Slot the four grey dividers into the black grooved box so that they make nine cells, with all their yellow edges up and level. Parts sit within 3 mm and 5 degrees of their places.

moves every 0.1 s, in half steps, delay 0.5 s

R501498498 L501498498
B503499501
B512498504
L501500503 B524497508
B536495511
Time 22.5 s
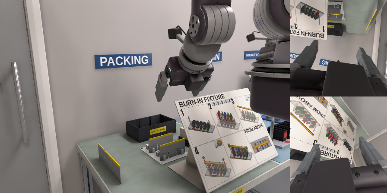C512 R598527437463592487502487401094e634415411 L520527392483568572404505472094e535420349

B546493514
R498504512 B554492517
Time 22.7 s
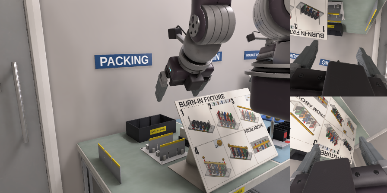C512 R598527437463592487502487401094e634415411 L520527392483568572404505472094e535420349

B559492519
B562492520
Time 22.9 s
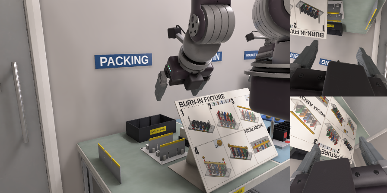C512 R597526438463592487503487401094e633415413 L519527393482567572404505471094e535420350

B561492520
B558492519
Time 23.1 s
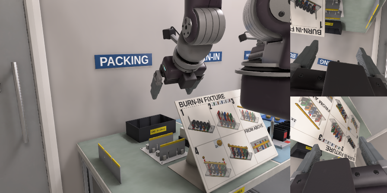C512 R593527447463592487504487401094e630415420 L516527400481567571405505470094e533420356

B553493517
B546494514
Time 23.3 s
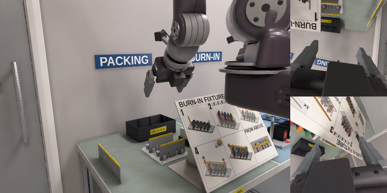C512 R586527459464592485507487401094e625416432 L510527411479568571406505467094e529420366

B536495511
B524496508
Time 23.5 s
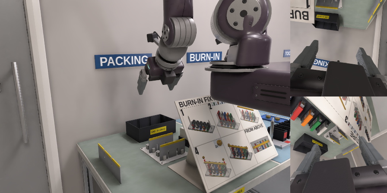C512 R579527472464592484510487401094e618415445 L505527421477568570407505464094e525420376

B512498504
hold
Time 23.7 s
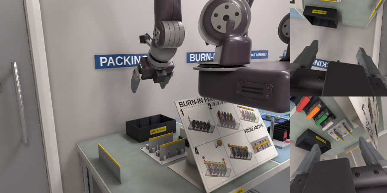C512 R572527483465592483513487402094e612415458 L499528430475568569408505462094e520420385

hold
hold
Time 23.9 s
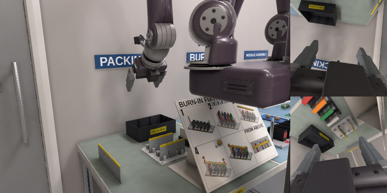C512 R566527492465592482515486402094e606415467 L494528437474568569409505460094e516420393

hold
hold
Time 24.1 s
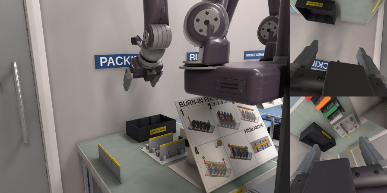C512 R563527495465592482516486402094e603415473 L492528440473568568409505459094e514420397

hold
hold
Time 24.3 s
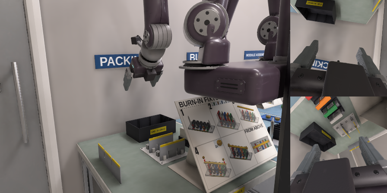C512 R564527495465592482516487402094e603415473 L492527439473568569409505459094e514419398

R502498496
hold
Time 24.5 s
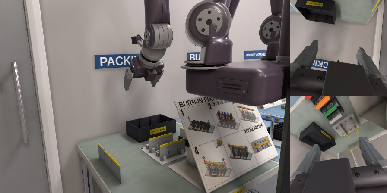C512 R564527494465592482516487402094e603415474 L493527439473567569409505459094e514420398

R503500499500500500496
R508510514502496496500 L499508497495514497500
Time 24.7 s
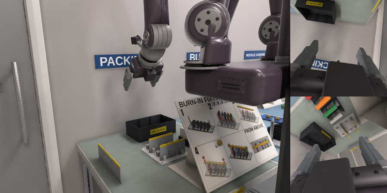C512 R564527495465592482516487402094e603415474 L492527440473568568409505459094e514420398

R519526531504492489494 L498520495489532496494
R527544551506486481500 L494530490481550497500
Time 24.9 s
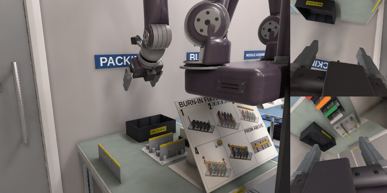C512 R564527495465592482516487402094e602415474 L492527440473568568409505459094e514420398

R535558565508482477494 L490538485474564497496
R539564574512480475500 L489542483470570500500
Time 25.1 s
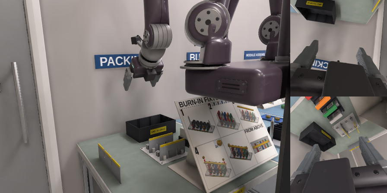C512 R564527495465592482516487402094e602415474 L492527439473568569409505459094e514420398

R543564576514480474494 L488544480471572502496
R544564577516480475500 L489542478473572508500
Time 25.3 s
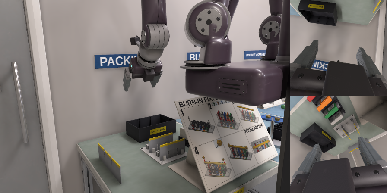C512 R565529497467593482518487402084e602416475 L492529439479570569406505466094e512420398

R545564575516480475494 L488542475474572511496
R545562575518480476500 L487540474476572514500
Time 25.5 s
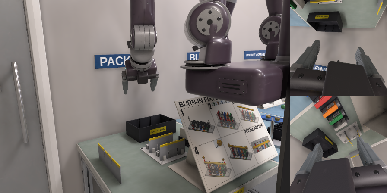C512 R568534502476595482522488403078e600419480 L492532438494575566401505485084e507420398

R544562577520480477494 L484540475476572519496
R542562578520480477500 L481538476479572522500
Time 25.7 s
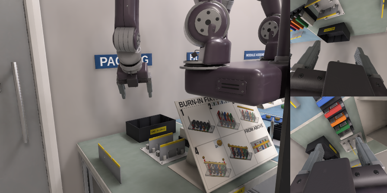C512 R572541511486598485528489405072e597423488 L490537436510581557401504511080e499422400

R542560578520480477494 L479538477483572523496
R542560578521480479500 L478538479486572525500
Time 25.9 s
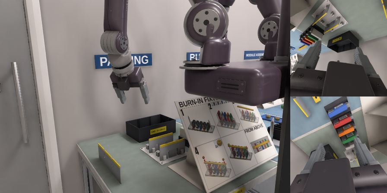C512 R577548519496599489535491407066e595429494 L488542434521587545407504537076e493424403

R541558575521480479497 L478538479487572527496
R534548562519484483500 L478536481492568527500
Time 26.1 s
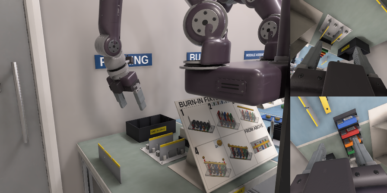C512 R581555527505600495541493409060e593435500 L486546431527591530420503561072e489426407

R522532547516488488500 L479532484495562525500
R515520531512490491500 L482528483498558524496
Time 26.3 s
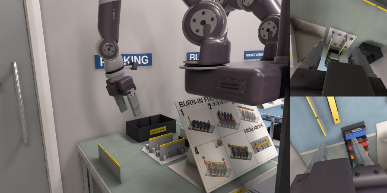C512 R586562536513599502547495412054e592442504 L484551428525595516439502580068e487428412

R507510516 L483526486502554522500
L485526490505552521500
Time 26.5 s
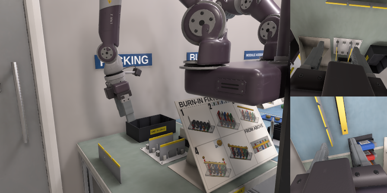C512 R590569544520597509553497415051e592449508 L481555426520598506463502593064e486431415

L481524489506556522496
L480528487509566525500
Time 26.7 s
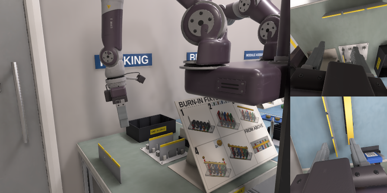C512 R593574550525595516557498418051e592457511 L478559425511599500486502599064e485433418

R503498499 L476532489512570525497
L475534491515570522500
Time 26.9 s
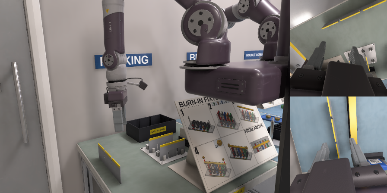C512 R594576553528594519560499420051e592460511 L476562423502600499508501600060e484435420

L477532492517566519500
L483524493515554515500
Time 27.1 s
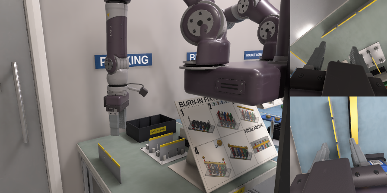C512 R594576553528594520560499420051e592461511 L473566423495600501526500597056e488439417

L491514495510536510500
L497504496506516506500
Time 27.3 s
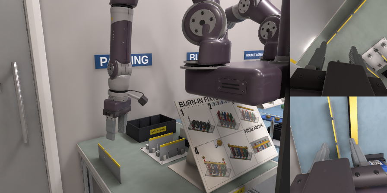C512 R595576553528594520560500420051e592461511 L471569422487599507550500587053e493443413

L502500496502504501503
hold
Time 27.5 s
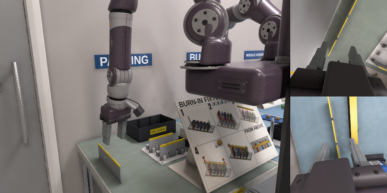C512 R595576553528594520560500420051e592461511 L468573421483597517570500571053e492448409

L503498499500498500494
hold
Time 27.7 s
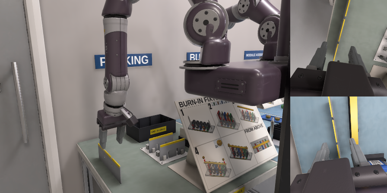C512 R594576554528594520560500420051e592461511 L466576421482595525582500557053e488452405

hold
hold
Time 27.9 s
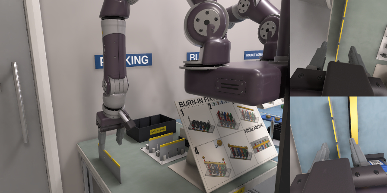C512 R594576553528594520560500420051e592461511 L466576421482594528584500554054e487453403

hold
R504498497
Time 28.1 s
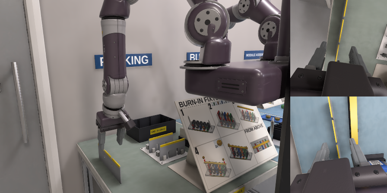C512 R595576553528594520560500420051e592461511 L466576421483595528584500554056e487453403

L502498496
hold
hold
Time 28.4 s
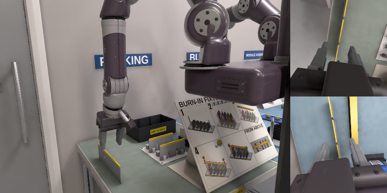C512 R594576553528594520560500420051e592461511 L466576421482594528584500554050e487453403

hold
R514514512500500500492 L491514520500502500494
R526532528500502500483 L480530539500502500484
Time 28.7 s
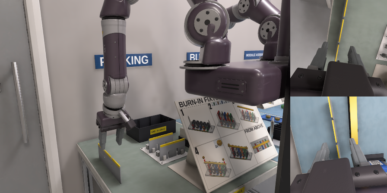C512 R595576553528594520560500420051e592461511 L466576421482594528584500554050e487453403

R530546537 L476544551
R528552536502500501495 L476550551502502501494
R521552521 L485552531
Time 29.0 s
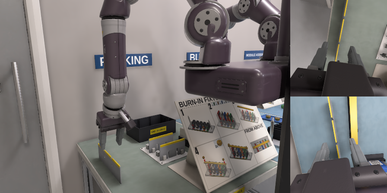C512 R595576553528594520560500420051e592461511 L466576420482594528584500554050e487453402

R509544505502500501494 L495548509502500501494
R502530496 L501532498
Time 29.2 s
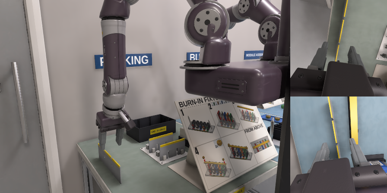C512 R596577554528594520560500420047e592462512 L465577422483594528584500554044e486454404

R501516498 L501518498
L501506498499500502500
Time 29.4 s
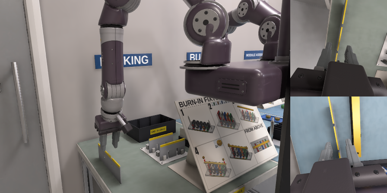C512 R599582558528594520559499419034e594468515 L463582427483595528584500554034e484459408

hold
hold
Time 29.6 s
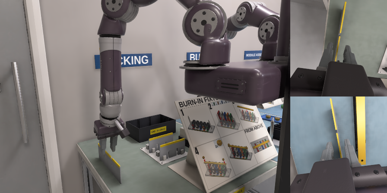C512 R601588561528594520559499419029e596474517 L461588432483595528585499553028e482465411

R501498498500500500477 L503498499500500500478
hold
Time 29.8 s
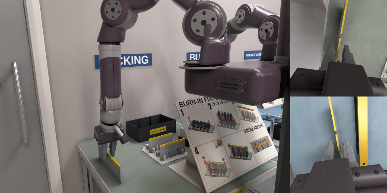C512 R601592561528594520559500419023e596477517 L461592432483594528585499553022e482469411

hold
hold
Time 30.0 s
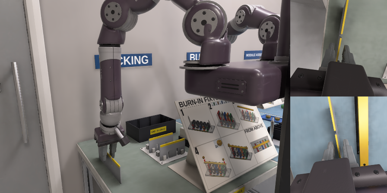C512 R601593561528594520559500419023e596478517 L461593432483594528585500553022e482470412

hold
hold
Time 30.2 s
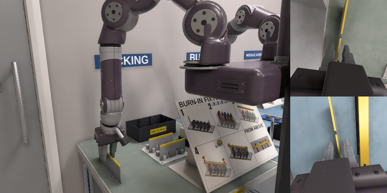C512 R601593561528594520559500419023e596478517 L461593432483594528585500553022e482470412

R501472498
R501444498
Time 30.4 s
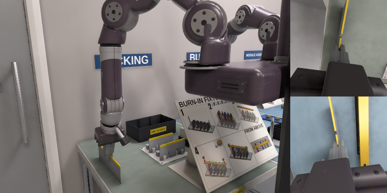C512 R601593561528594520559500419002e596478517 L461593432483594528585500553002e482470412

R501420498
R500408496 L501500498
R490404492500490500500
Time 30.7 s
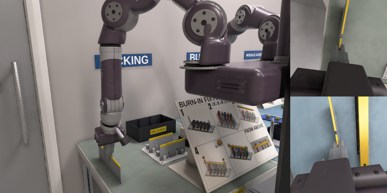C512 R601593561528594520559500419002e596478517 L461593432483594528585500553002e482470412

R477414487498478499500
R454442479498458499500
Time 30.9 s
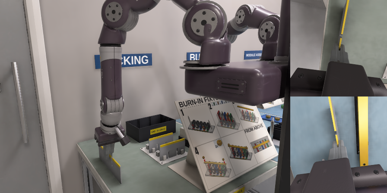C512 R601591561528594520559500419002e596476517 L461593432483594528585500553002e482470412

R433472472498440499500
R424490467500432500500
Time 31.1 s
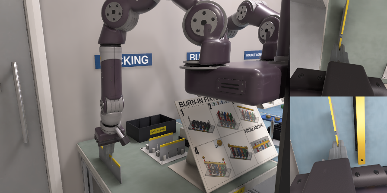C512 R601583561527594521559501419002e596469516 L461593432483594528585500553002e482470412

R423496466500432500500
R424500465499430502500
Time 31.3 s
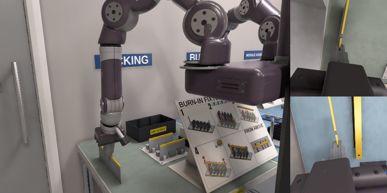C512 R600573561526594522562501421002e596459513 L461593432483594528585500553002e482470412

R424500465499430502500
R422498464499430502500
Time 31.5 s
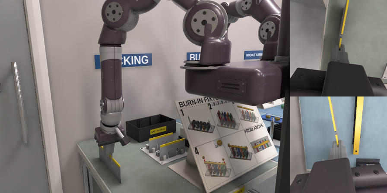C512 R595566559523594525572500431002e595453510 L461593432483594528585500553002e482470412

R421498461497430501500
R423500462497430501500
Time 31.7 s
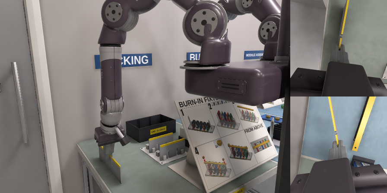C512 R587565556517594531587500451002e592451506 L461593432483594528585500553002e482470412

R423500462499430502500
R423498462501430503500
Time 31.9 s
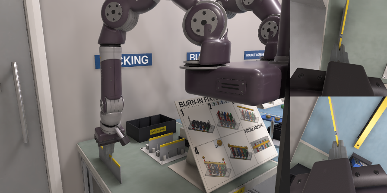C512 R579565552509594534597500475002e589450503 L461593432483594528585500553002e482470412

R424498460499430502500
R425498458499430502500
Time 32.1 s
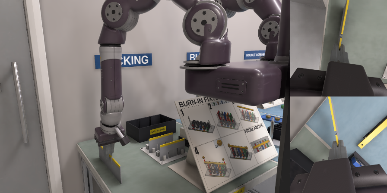C512 R570565549500594535600500500002e587450500 L461593432483594528585500553002e482470412

R425498458499430502500
R425498461499430502500
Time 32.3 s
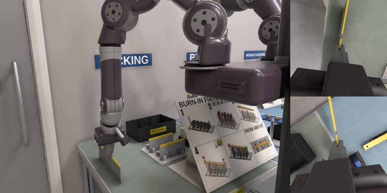C512 R562565545492594533597499526002e585449499 L461593432483594528585500553002e482470412

R426498459499430502500e462506502
R426498459499430502500
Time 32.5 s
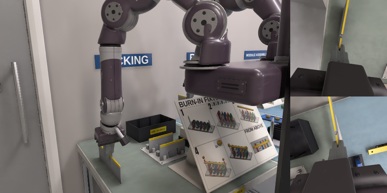C512 R553565541483594530587499550002e582449497 L461593432483594528585500553002e482470412

R427498458499430502500
R429498459499430502500
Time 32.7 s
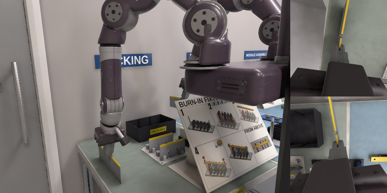C512 R545565536476594525571499570002e579449497 L461593432483594528585500553002e482470412

R430498461499432502500
R430498461500432500500
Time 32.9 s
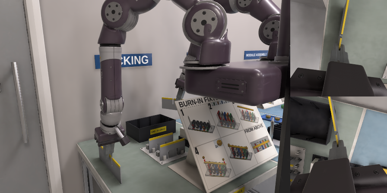C512 R537565532471594518551500586002e575449498 L461593432483594528585500553002e482470412

R433498461500432500500
R443498466499442502500
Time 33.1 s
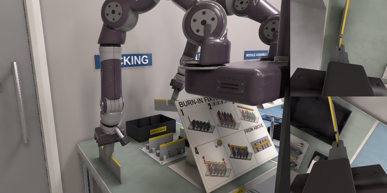C512 R529565528467594510527500596002e571450498 L461593432483594528585500553002e482470412

R456498476499454502500
R475496486501474503500
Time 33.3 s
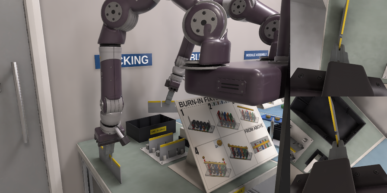C512 R521565523466594501501500600002e567452498 L461593432483594528585500553002e482470412

hold
hold
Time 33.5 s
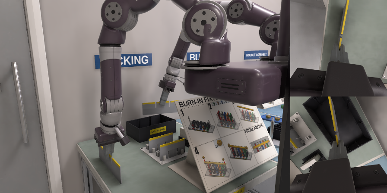C512 R513565519467594492476500597002e563455497 L461593432483594528585500553002e482470412

hold
hold
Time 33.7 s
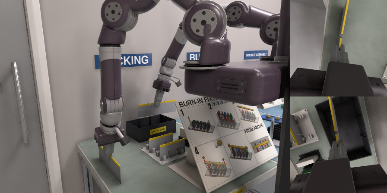C512 R506565515470594485455500589002e560459495 L461593432483594528585500553002e482470412

hold
hold
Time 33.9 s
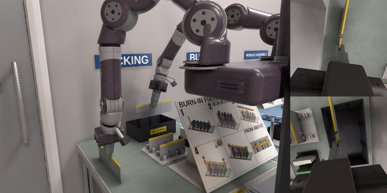C512 R503565513472594481445500584002e558461495 L461593432483594528585500553002e482470412

R502498501
hold
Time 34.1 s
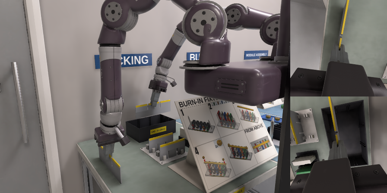C512 R503565513471594482445500583002e558461495 L461593432483594528585500553002e482470412

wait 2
R497518496
R494538494499500502500
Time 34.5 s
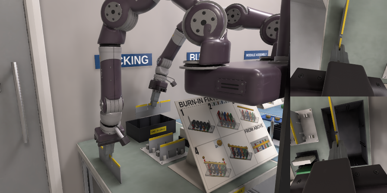C512 R503565513471594482445500584002e558461495 L461593432483594528585500553002e482470412

R496542495
R499536497
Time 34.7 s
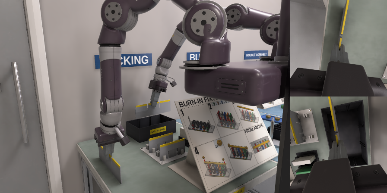C512 R503565513471594482445500584002e558461495 L461593432483594528585500553002e482470412

R501534498
R503534499
R503542499
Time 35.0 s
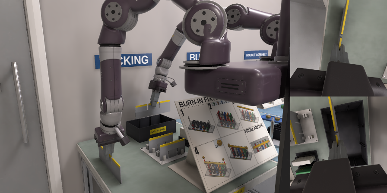C512 R503566513471594482445500584002e558462495 L461593432483594528585500553002e482470412

R503552499
R503552499
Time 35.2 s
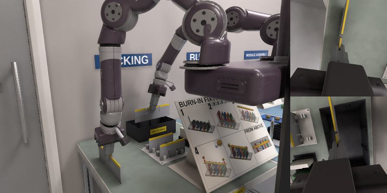C512 R502571513471594481445500583002e557467495 L461593432483594528585500553002e482470412

R503546499
R503536499
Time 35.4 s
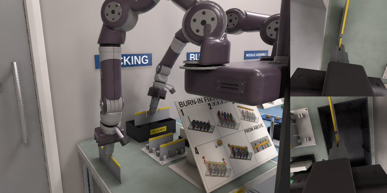C512 R501575513471594481445500583002e556470495 L461593432483594528585500553002e482470412

R503524499
R503510499
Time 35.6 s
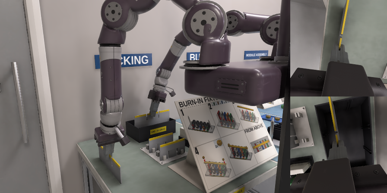C512 R501580513471594481445500584002e556474496 L461593432483594528585500553002e482470412

hold
hold
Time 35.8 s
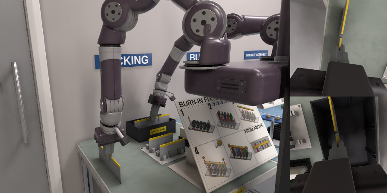C512 R501586513471594481445500584002e555480496 L461593432483594528585500553002e482470412

R503500499500500500519
hold
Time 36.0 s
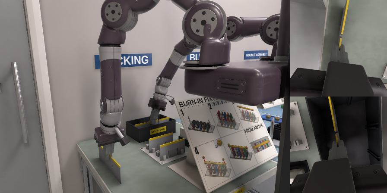C512 R501590513471594481445500584002e555484496 L461593432483594528585500553002e482470412

hold
hold
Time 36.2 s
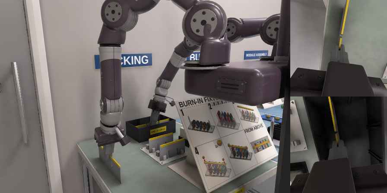C512 R501592513471594481445500584002e555486496 L461593432483594528585500553002e482470412

R503492499 L501494498
R503470499 L501474498
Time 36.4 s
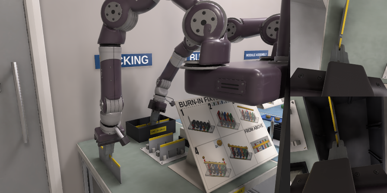C512 R501592513471594481445500584002e555486496 L461593432483594528585500553002e482470412

R504444497500500500505 L502446501
R509426487 L502422501
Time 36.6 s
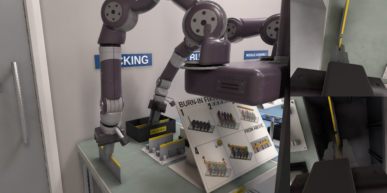C512 R501592513471594481445500584021e555486496 L461593432483594528585500553002e482470412

R516420470500500500514 L504408502
R526436441 L508406511500506500500
R536458415498500499509 L513414526500514500500
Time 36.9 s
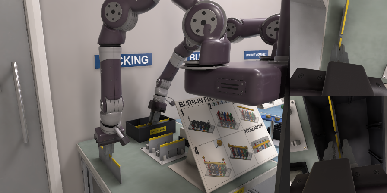C512 R501591513471594481445500584021e555485496 L461593432483594528585500553002e482470412

R543478401 L525442555501526498500
R544490399 L534470583501540498500
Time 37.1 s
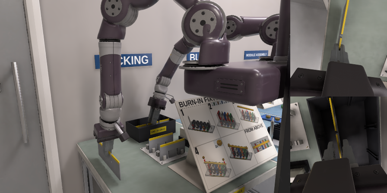C512 R501586513471594481445500584026e555480496 L460588432482594528585500553002e483465412

R544504399 L542490598501546498500
R544514403 L542496601500548500500
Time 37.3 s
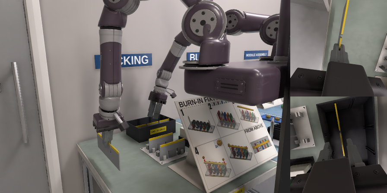C512 R503578510470594482446499584040e556470494 L460578432482594528585500553002e485456411

R540516419500500500500 L544496602502548501500
R531512439500500500505 L545496600503548499500
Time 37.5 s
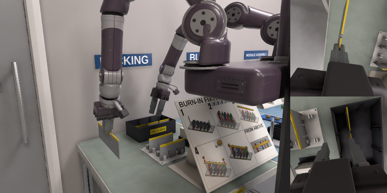C512 R506573501470594482446499584049e556461490 L461569434483594528587501549002e487447412

R518506467 L544496598503548499500
R509502489498500499500 L543498599502550501500
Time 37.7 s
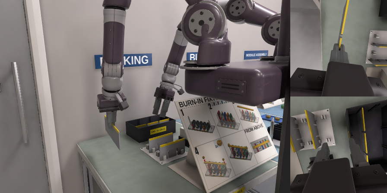C512 R511572490471594482446499584049e556456485 L465565442488595530593500537002e487443418

R504500497498500499497 L542498601502550501500
L543498599501548498500
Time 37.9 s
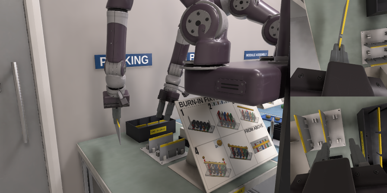C512 R515574480471594482446500584049e556455479 L469565453493595531598500520002e488443426

L542496598501548498500
L543496597502548501500
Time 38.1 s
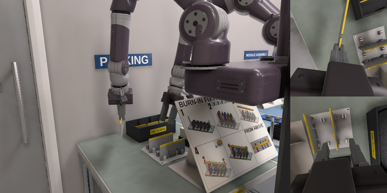C512 R518575474471594482446499584049e557455475 L473565464499595532600500503002e489443433

L543496597502548501500
L543494597503548499500
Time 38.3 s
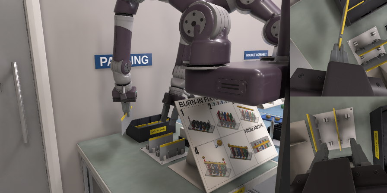C512 R519575472471594482446500584054e557456474 L478565474505595532599500484002e491444441

L541496596503546499500
L539498590502544501500
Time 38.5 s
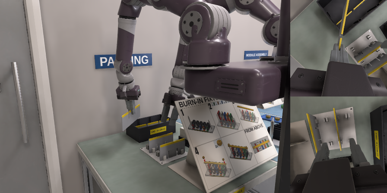C512 R519575472471594482446500584051e556456474 L482565485511595530594500467002e493446448

L534498576502538501500
L526496556502528501500
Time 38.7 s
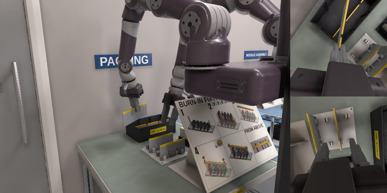C512 R519575472471594482446500584051e557455474 L486565495516595528587500451002e496448453

L514496528503516499500
L507498508
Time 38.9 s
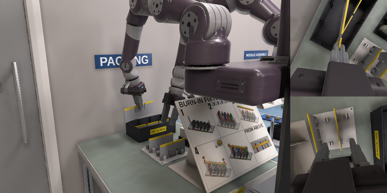C512 R519575472471594482446500584051e556455474 L490564506521595525577499436002e499453458

hold
L501498498
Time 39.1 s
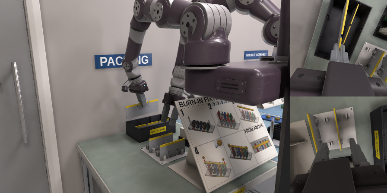C512 R519575472471594482446500584051e556455474 L494565515525595521565499424002e502458462

hold
hold
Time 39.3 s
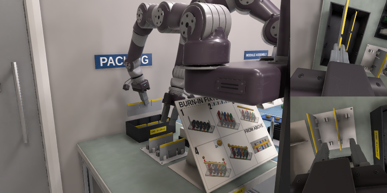C512 R519575473471594482446500584051e556455474 L497564522527595518556500417002e504463465

R485516490500500500492 L509520500499500502500
R469532478502502501483 L517540502497498501500
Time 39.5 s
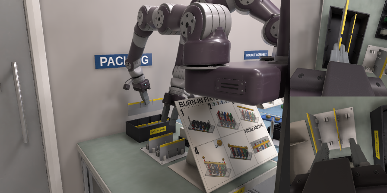C512 R519575472471594482446500584051e557455474 L497564523528594518554500416002e504464465

R463546475 L512546502
R465552476500502500494 L507538499
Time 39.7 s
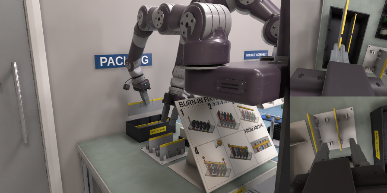C512 R519575472471594482446500584051e556455474 L497564523528594518554500416002e504465465

R477552483 L504534497
R492546493501500503494 L504534497
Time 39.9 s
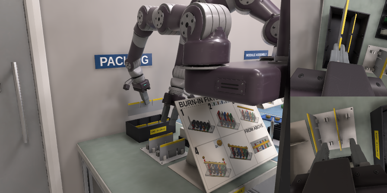C512 R519575472471594481446500584051e556455474 L497564523528594518554500416002e504465465

R501530498 L504544497
R503514499 L503552499
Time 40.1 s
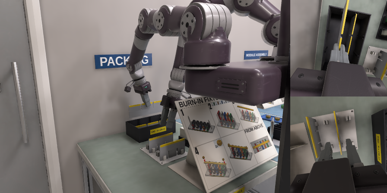C512 R515579470471594482446500584034e554459473 L499569524528595517555499416002e505468466

R503506499 L503552499
L501548498
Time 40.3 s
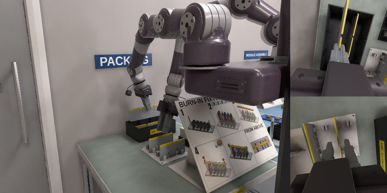C512 R511585468472594482447500585028e551465471 L499573524528595517555499417002e505472467

L501538498
L502526496
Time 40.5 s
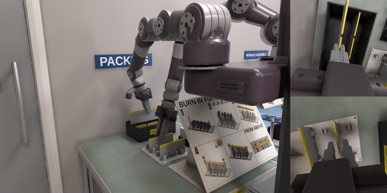C512 R510590467471594482447500585022e549470470 L499577524528595517555499416002e505476467

L504510497
L503500499
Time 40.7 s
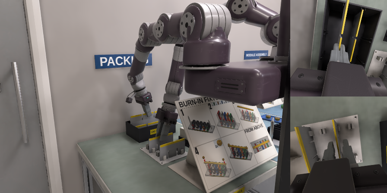C512 R510592467471594482447500585022e550472470 L500583524528595517555499416002e505481468

hold
R503498499500500500478
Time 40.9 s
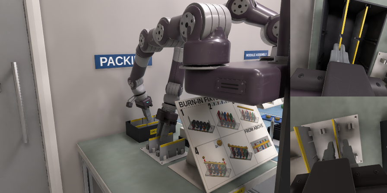C512 R510593467471594482447499585022e550473470 L500589524528595517555499416002e505487467

hold
hold
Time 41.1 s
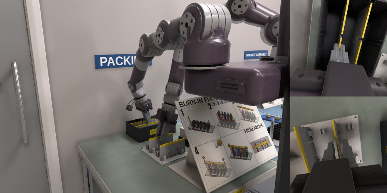C512 R510592467471594482447499585022e550473470 L499592523528595517555499416002e505490467

hold
hold
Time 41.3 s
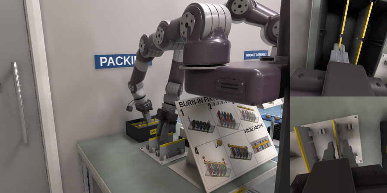C512 R510592467471594482447499585022e550473470 L500592524528594517555499417002e505491467

hold
L501500498499500502519
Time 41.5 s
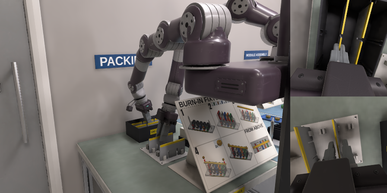C512 R510592467471594482447499585005e550473470 L500592524528594517555499417002e505491467

hold
hold
hold
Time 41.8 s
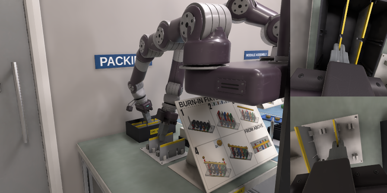C512 R510592467471594482447500585003e550473470 L500592524528594517555499417002e505491467

R502486501 L503484499
R502460501 L503460499
R500432500 L501434498
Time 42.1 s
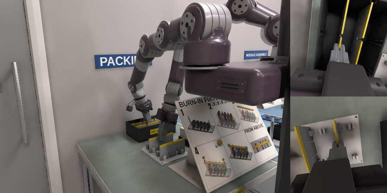C512 R510592467471594482447500585002e550473470 L499592524528595517555499416010e505491467

R501412498 L501418494500500500504
R503406504500506500500 L497408489500498500508
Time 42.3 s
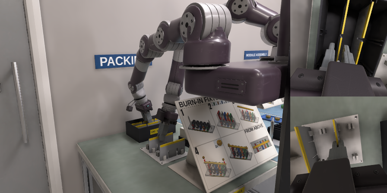C512 R510592467471594482447500585002e550473470 L499592524527595517555499417021e505491467

R502408517498516499500 L492404482500496500500
R501428539497532501500 L487402474498496499509
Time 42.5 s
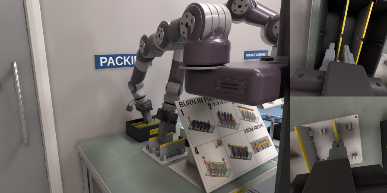C512 R510591467471594482447500585002e550472470 L499592524527595517555499417021e505490467

R500460566498552504500 L483400472498494499500
R498486583498564504500 L481402469498494499508
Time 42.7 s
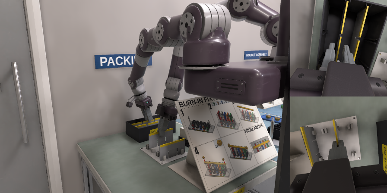C512 R510585467470594482447499585003e550465470 L499585524527595517555500417021e505483468

R496498589500568504500 L478404465498494499500
R497500592502570505500 L472418455498490499505
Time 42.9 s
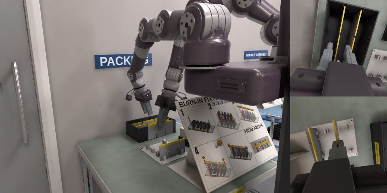C512 R510574468470594483449499586002e552456470 L499576523527595518556500417029e505473467

R500498591502570505500 L464440441498488499500
R501498590503570504500 L461468438498488499500
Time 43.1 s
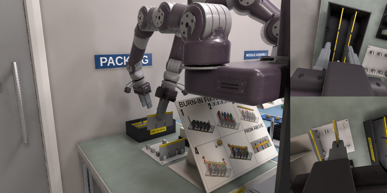C512 R510566472468594486458499591002e554448471 L497565520526595519557500418038e504463465

R500498591504570502500 L466496445498488499500
R503500591501570498500 L477508462498492499500
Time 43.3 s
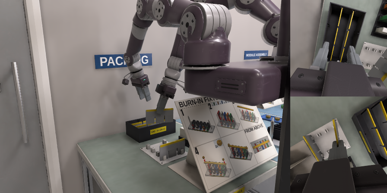C512 R509565480464593492480500598002e557448474 L495555517526595519560500420046e504453461

R503500591498570495500 L489508483
R505500583497564494500e467508534 Le497506501
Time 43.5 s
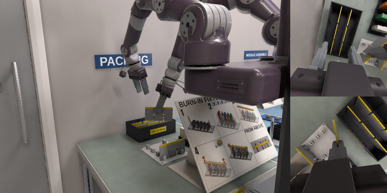C512 R509565491461592502506501600002e559449476 L492546513525595520562500422051e503445456

R505500569495554493500e476514530
R505500544496538495500e489516519 Le500500500
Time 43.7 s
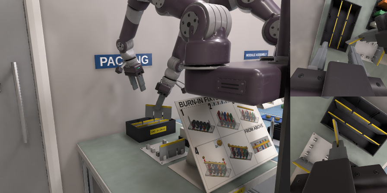C512 R508565500462592512531501595002e560451478 L488542506525595521566500425051e501440452

R505498516
hold
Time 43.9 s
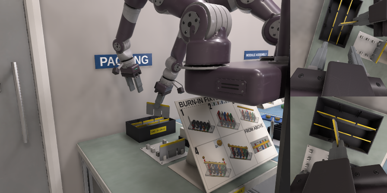C512 R509565510466592521555501584002e560453480 L485543502524594522568500427051e499439450

hold
R501498498
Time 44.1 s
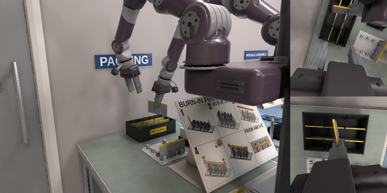C512 R509565519474593526573501568002e557453484 L484544501524595522569499427051e499440450

hold
L503498499
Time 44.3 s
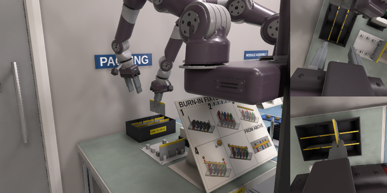C512 R509566524481594528582500557002e555455486 L484544502524595522568499427051e499439450

hold
hold
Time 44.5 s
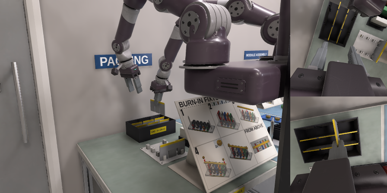C512 R509565525481594528583500555002e555455486 L485544502524595522568499427051e499439450

R506498497
L505498498
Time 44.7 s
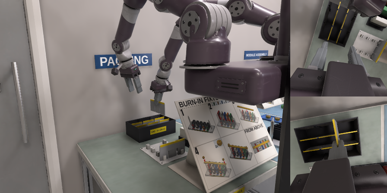C512 R509565525481594528583500555002e555455486 L485544501524595522568499427051e499439450

hold
L503498499
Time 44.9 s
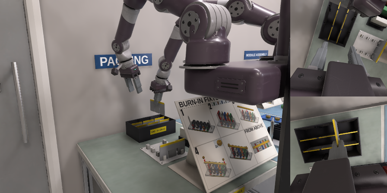C512 R509565525481594528583500555002e555455486 L485544502524595521568499427051e499439450

hold
R502502496 L505500496
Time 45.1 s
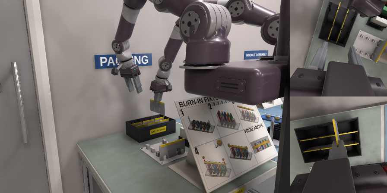C512 R509565525481594528583500555002e555455486 L485544501524595521568499427051e499439450

R496518498502502501500 L515510476
R492536498 L527522455502504501500
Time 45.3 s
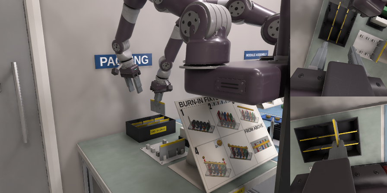C512 R509565524481594528583500555002e555455486 L485544501524595521568499427051e499439450

R492538498502502501500 L536532435501508503500
R496534498 L543542421499508502500
R501532498 L549546415498508499500
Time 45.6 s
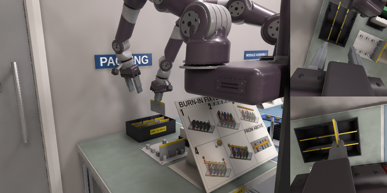C512 R509566525481594528583500555002e555455486 L485544502524595521568499427051e499439450

R501534498 L550546413498508499500
R503542499 L550546413499508502500
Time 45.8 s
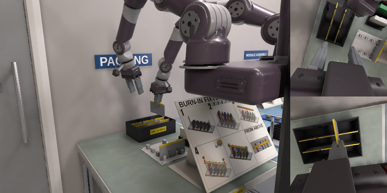C512 R508569524481594529584500555002e555457486 L487545498524595522568499427051e499439449

R503550499 L549546415499510502500
R503552499 L550548413500510500500e489528494
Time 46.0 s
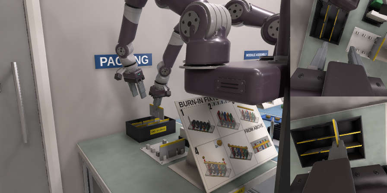C512 R507573524481594529584500554002e554461486 L491550491524595521566500425051e500437448

R503546499 L549546415500508500500
R503536499 L549546415497508501500
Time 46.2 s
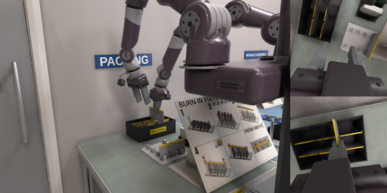C512 R507576524481594529584500554002e553465487 L496555482525595520564500423051e500437447

R504524497 L548544417499510502500
L543536430500508500500
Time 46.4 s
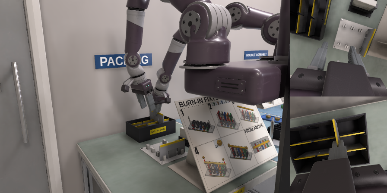C512 R507582524481594529584500554002e552469487 L501560473525595520562500421051e499438445

R501500498 L533526448500506500500
L518514471
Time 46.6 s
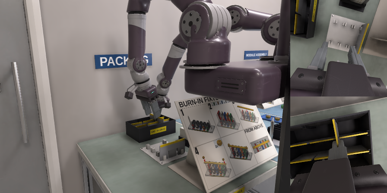C512 R507588524481594529584500554002e552475487 L506565464526595519559500419051e498441444

hold
hold
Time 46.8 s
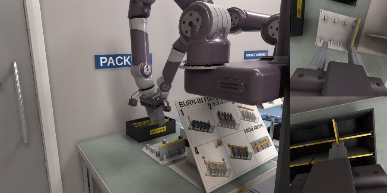C512 R507591525481594529584500554002e552479487 L511570455526595518557500418051e499445442

R503498499 L503498499
hold
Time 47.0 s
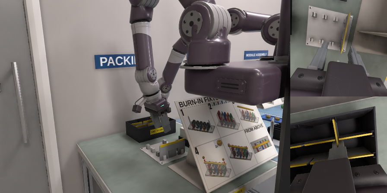C512 R507592524481594529584500554002e552480487 L515574448527595518554500416051e499449438

R503498499500500500519
hold
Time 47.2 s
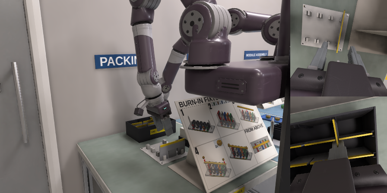C512 R507592524481594529584500554002e552481487 L516575446527595518554501416051e500451437

hold
hold
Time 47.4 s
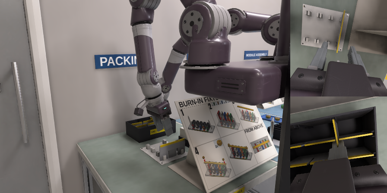C512 R507592524481594529584500554002e552480487 L516575446527595517554500416051e500451437

R503494499 L506502501500500500492
R503476499 L520514509
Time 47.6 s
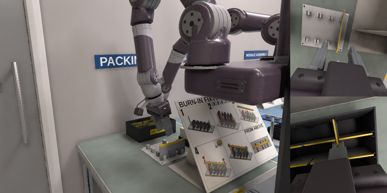C512 R507592524481594529584500554002e552480487 L516575446527595517554500416051e500451437

R503452499 L536530518499500502491
R507432499500500500504 L543542521
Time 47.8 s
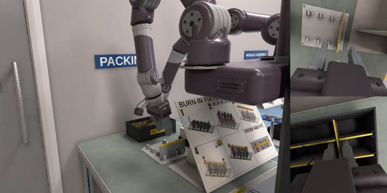C512 R507592524481594529584500554021e552480488 L516575446527595517554500416051e500451437

R513420501500502500512 L541550520500500500495
R525416505500504500500 L528550511
R539416508500508500512 L511546501500500500494
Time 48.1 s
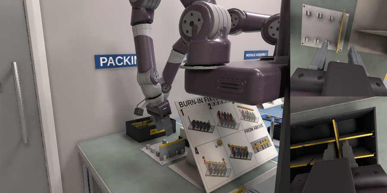C512 R507592524481594529584500554021e552480488 L516575446527595517554500416043e500451437

R552418510498510499500 L501530498
R561426513499512497506 L500516500
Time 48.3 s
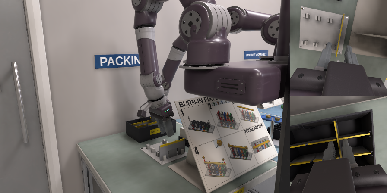C512 R507587525481594529584500554021e552476487 L519579448527595517554500416034e504455440

R574452518499514497500
R584480521500516500500
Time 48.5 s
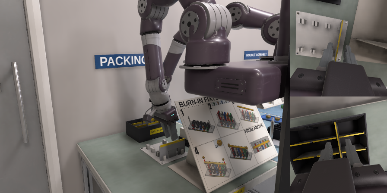C512 R508579525481594529584500554033e553468487 L524584451527595516553500415029e507460443

R574500518500514500500 L503498499
R556510510499510497500e519500515 Le501500498
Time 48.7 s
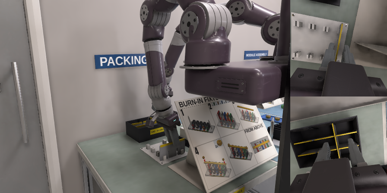C512 R512570526481594530586500552045e556459487 L525590451527595516553499415023e508466444

R529508505499506497500e506504510
R509502500e501504503
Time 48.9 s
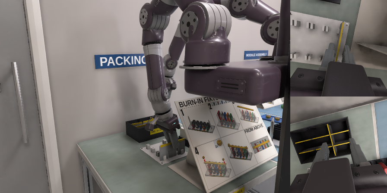C512 R518562527483594531588500548051e560451487 L525592451527595516553499415023e508468445

Re500502500
L501498498500500500477
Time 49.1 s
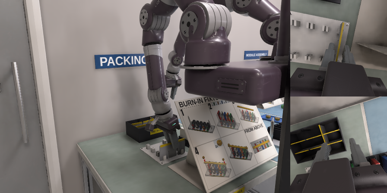C512 R526559530484594531590501543051e565447488 L525592451527595516553499415023e508468445

hold
hold
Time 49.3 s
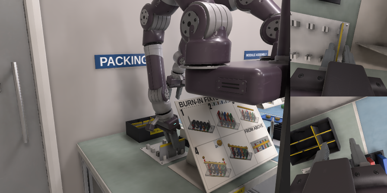C512 R532560531486594532592500540051e568447490 L525592451527595516553499415023e508468444

hold
hold
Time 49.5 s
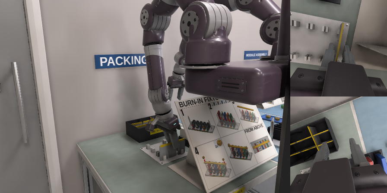C512 R533561532487594532592500539051e568447490 L525592451527595516553499415023e508468444

hold
hold
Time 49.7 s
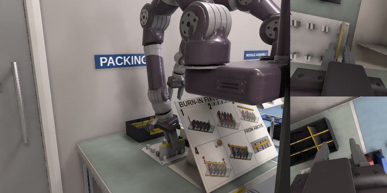C512 R533561532487594532592500539051e568447490 L525592451527595516553499415018e508468444

hold
hold
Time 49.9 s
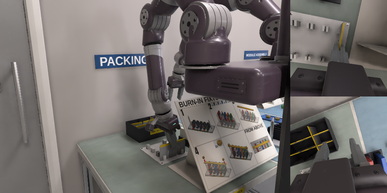C512 R533561532487594532592500539051e568447490 L525592451527595516553499415002e508468444

hold
L502470496
L501440498
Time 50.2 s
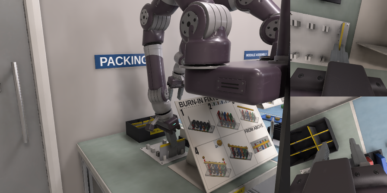C512 R533561532487594532592500539051e568447490 L525592451527595516553500416002e508468444

L501418498
L502406501500498500500
L494406515501488503500
L482418536500474504500
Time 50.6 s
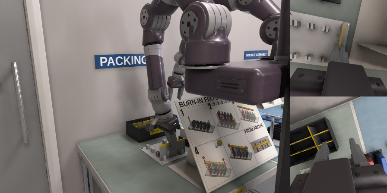C512 R533561532487594532592500539051e568447490 L525591451527595516553499415002e508468444

L467450564498454508500
L454480587498438512500
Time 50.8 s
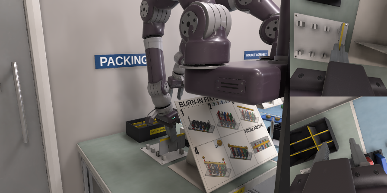C512 R533561532487594532592500539051e568447490 L525584451526595516554500416002e509462443

L449496597498432515500
L447498596498430515500
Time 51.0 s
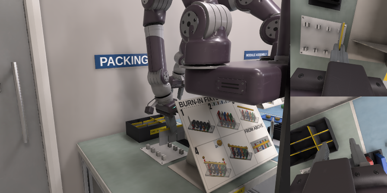C512 R533561532487594532592500539051e568447490 L524573452525595517555500417002e510452442

L450496596497428510500
L451496596499428506500
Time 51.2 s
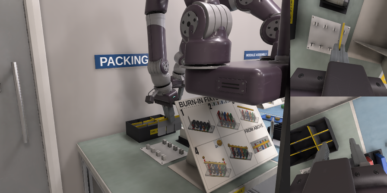C512 R533561532487594532592500539051e568447490 L522565456521596520565502424002e512442440

L449496600504428500500
L451496601512428495500
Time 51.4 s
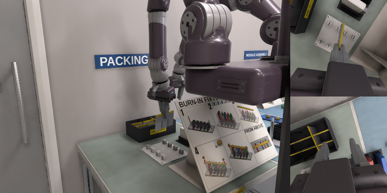C512 R533561532487594532592500539051e568447490 L516565466511597522581504442002e514440443

L448498602516428493500
L450496598517432494500
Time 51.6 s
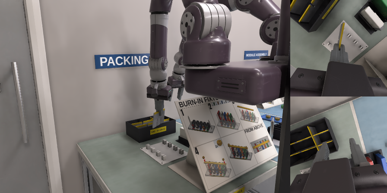C512 R533561532487594532592500539051e568447490 L511565477500598522593508465002e517441446

L457494582515444497500
L467494560512458500500
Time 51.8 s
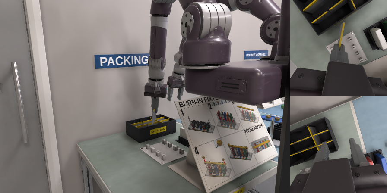C512 R533561532487594532592500539051e568447490 L505565487494598520599509490002e517443452

L482494533507476499500
hold
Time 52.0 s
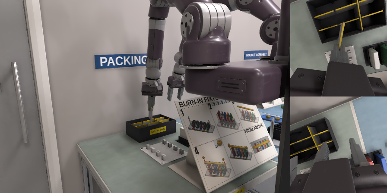C512 R533561532487594532592500539051e568447490 L500565498490597522598506518002e516445458

hold
L501498498502500501500
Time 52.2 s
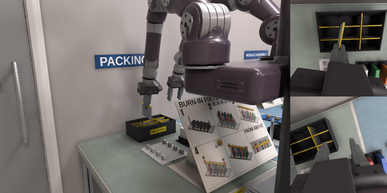C512 R533561532487594532592500539051e568447490 L495565508487596525591502541002e515448461

hold
hold
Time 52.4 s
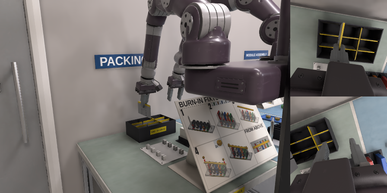C512 R533561532487594532592500539051e568447490 L492565513484595526585500553002e515451462

L505522496
L509542496498498499500
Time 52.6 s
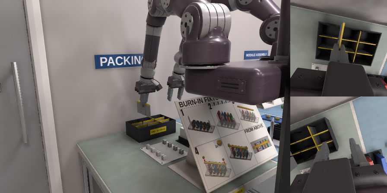C512 R533561532487594532592500539051e568447490 L492565514484595526584500554002e515452463

Re500502500 L508544498e499538518
L504536497e498532512
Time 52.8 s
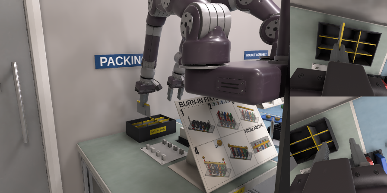C512 R533561532487594532592500539051e568447490 L492565514483595527584500554002e515452462

L501534498e498532508
L502534496e498532508
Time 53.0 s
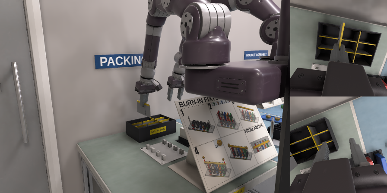C512 R533561532487594532592500539051e568447490 L492565514483595527584500554002e515452462

L502540496
L502550496
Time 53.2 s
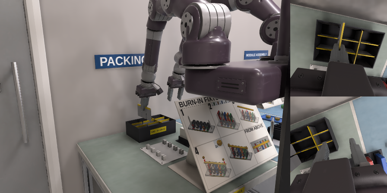C512 R533561532487594532592500539051e568447490 L492571514483595526584500555002e515456464

L501554498
L501550498
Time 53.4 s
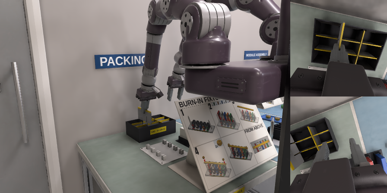C512 R533561532487594532592500539051e569447490 L493575514483595526584500555002e514459465

L501536498
L501522498
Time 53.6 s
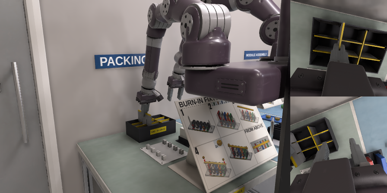C512 R533561532487594532592500539051e569447490 L493579514484595526584500555002e514463466

L502510496
hold
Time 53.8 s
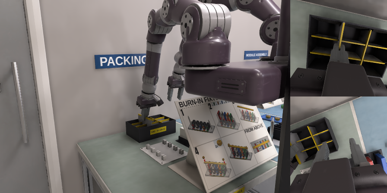C512 R533561532487594532592500539051e569447490 L493585514484595526584500555002e514468467

hold
hold
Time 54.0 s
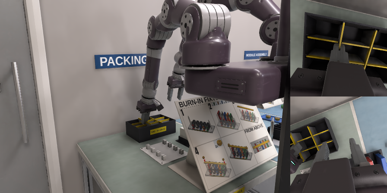C512 R533561532487594532592500539051e569447490 L493590514484595525584500555002e514473467

L501502498499500502519
hold
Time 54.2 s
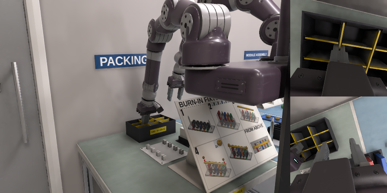C512 R533561532487594532592500539051e569447490 L493592514484595526584500555002e514476467

L501500498
hold
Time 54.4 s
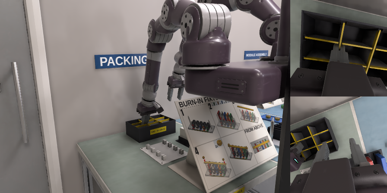C512 R533561532487594532592500539051e569447490 L493592514484595526584500555002e514477467

L501492498
L502476496
L502456496
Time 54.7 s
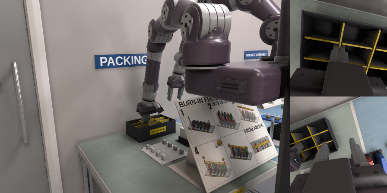C512 R533561532487594532592500539051e569447490 L493592514483595525584500555010e514477467

L503438495500500500504
L503426490500500500511
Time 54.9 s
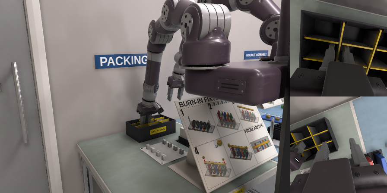C512 R533561532487594532592500539051e569447490 L493593514483595525584501555021e514477467

L507422479
L514424467500498500513
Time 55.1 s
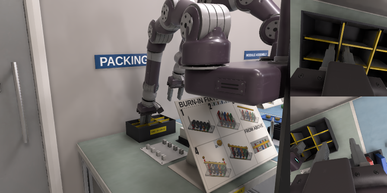C512 R533561532487594532592500539051e569447490 L493592514483595525584501555021e514477467

L517426457
L520428452498500499506
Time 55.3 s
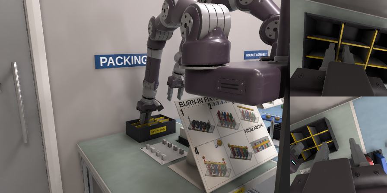C512 R533561532487594532592500539051e569447490 L493588514483595525584500555021e514473467

L516442459
L512460470
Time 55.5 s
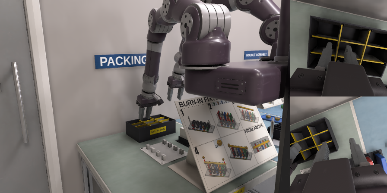C512 R533561532487594532592500539051e569447490 L493580514483595526584500554032e514465466

L508480482
hold
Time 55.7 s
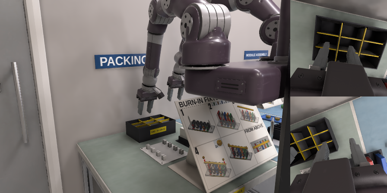C512 R533561532487594532592500539051e569447490 L494572511483595526584500555045e516457462

L502500496500500500500
L502500496
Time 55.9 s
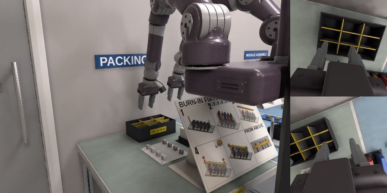C512 R533561532487594532592500539051e569447490 L496564506483595526584500555051e517449458

hold
hold
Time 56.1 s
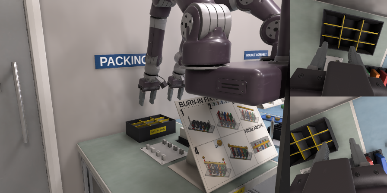C512 R533561532487594532592500539051e569447490 L497559503483595526584500555051e518444456

hold
hold
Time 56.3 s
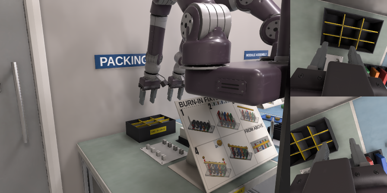C512 R533561532487594532592500539051e569447490 L497559502483595526584500555051e518443455

hold
hold
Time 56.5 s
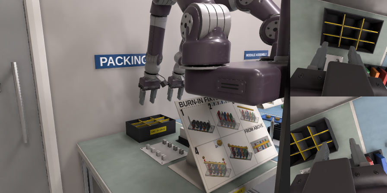C512 R533561532487594532592500539051e569447490 L497559502483595526584500555051e518443455

hold
hold
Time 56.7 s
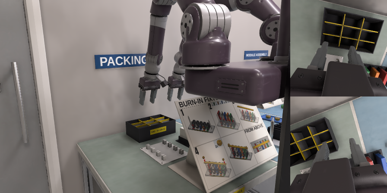C512 R533561532487594532592500539051e569447490 L497559502483595526584500555051e518443455

hold
hold
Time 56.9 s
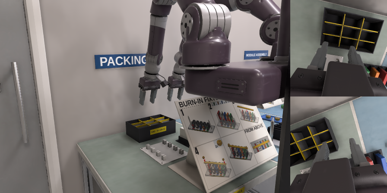C512 R533561532487594532592500539051e569447490 L497559502483595526584500555051e518443455

hold
hold
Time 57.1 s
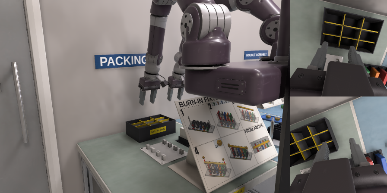C512 R533561532487594532592500539051e569447490 L497559502483595526584500555051e518443455

hold
hold
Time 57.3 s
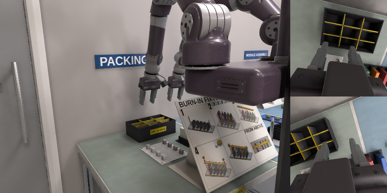C512 R533561532487594532592500539051e569447490 L497559502483595526584500555051e518443455

done
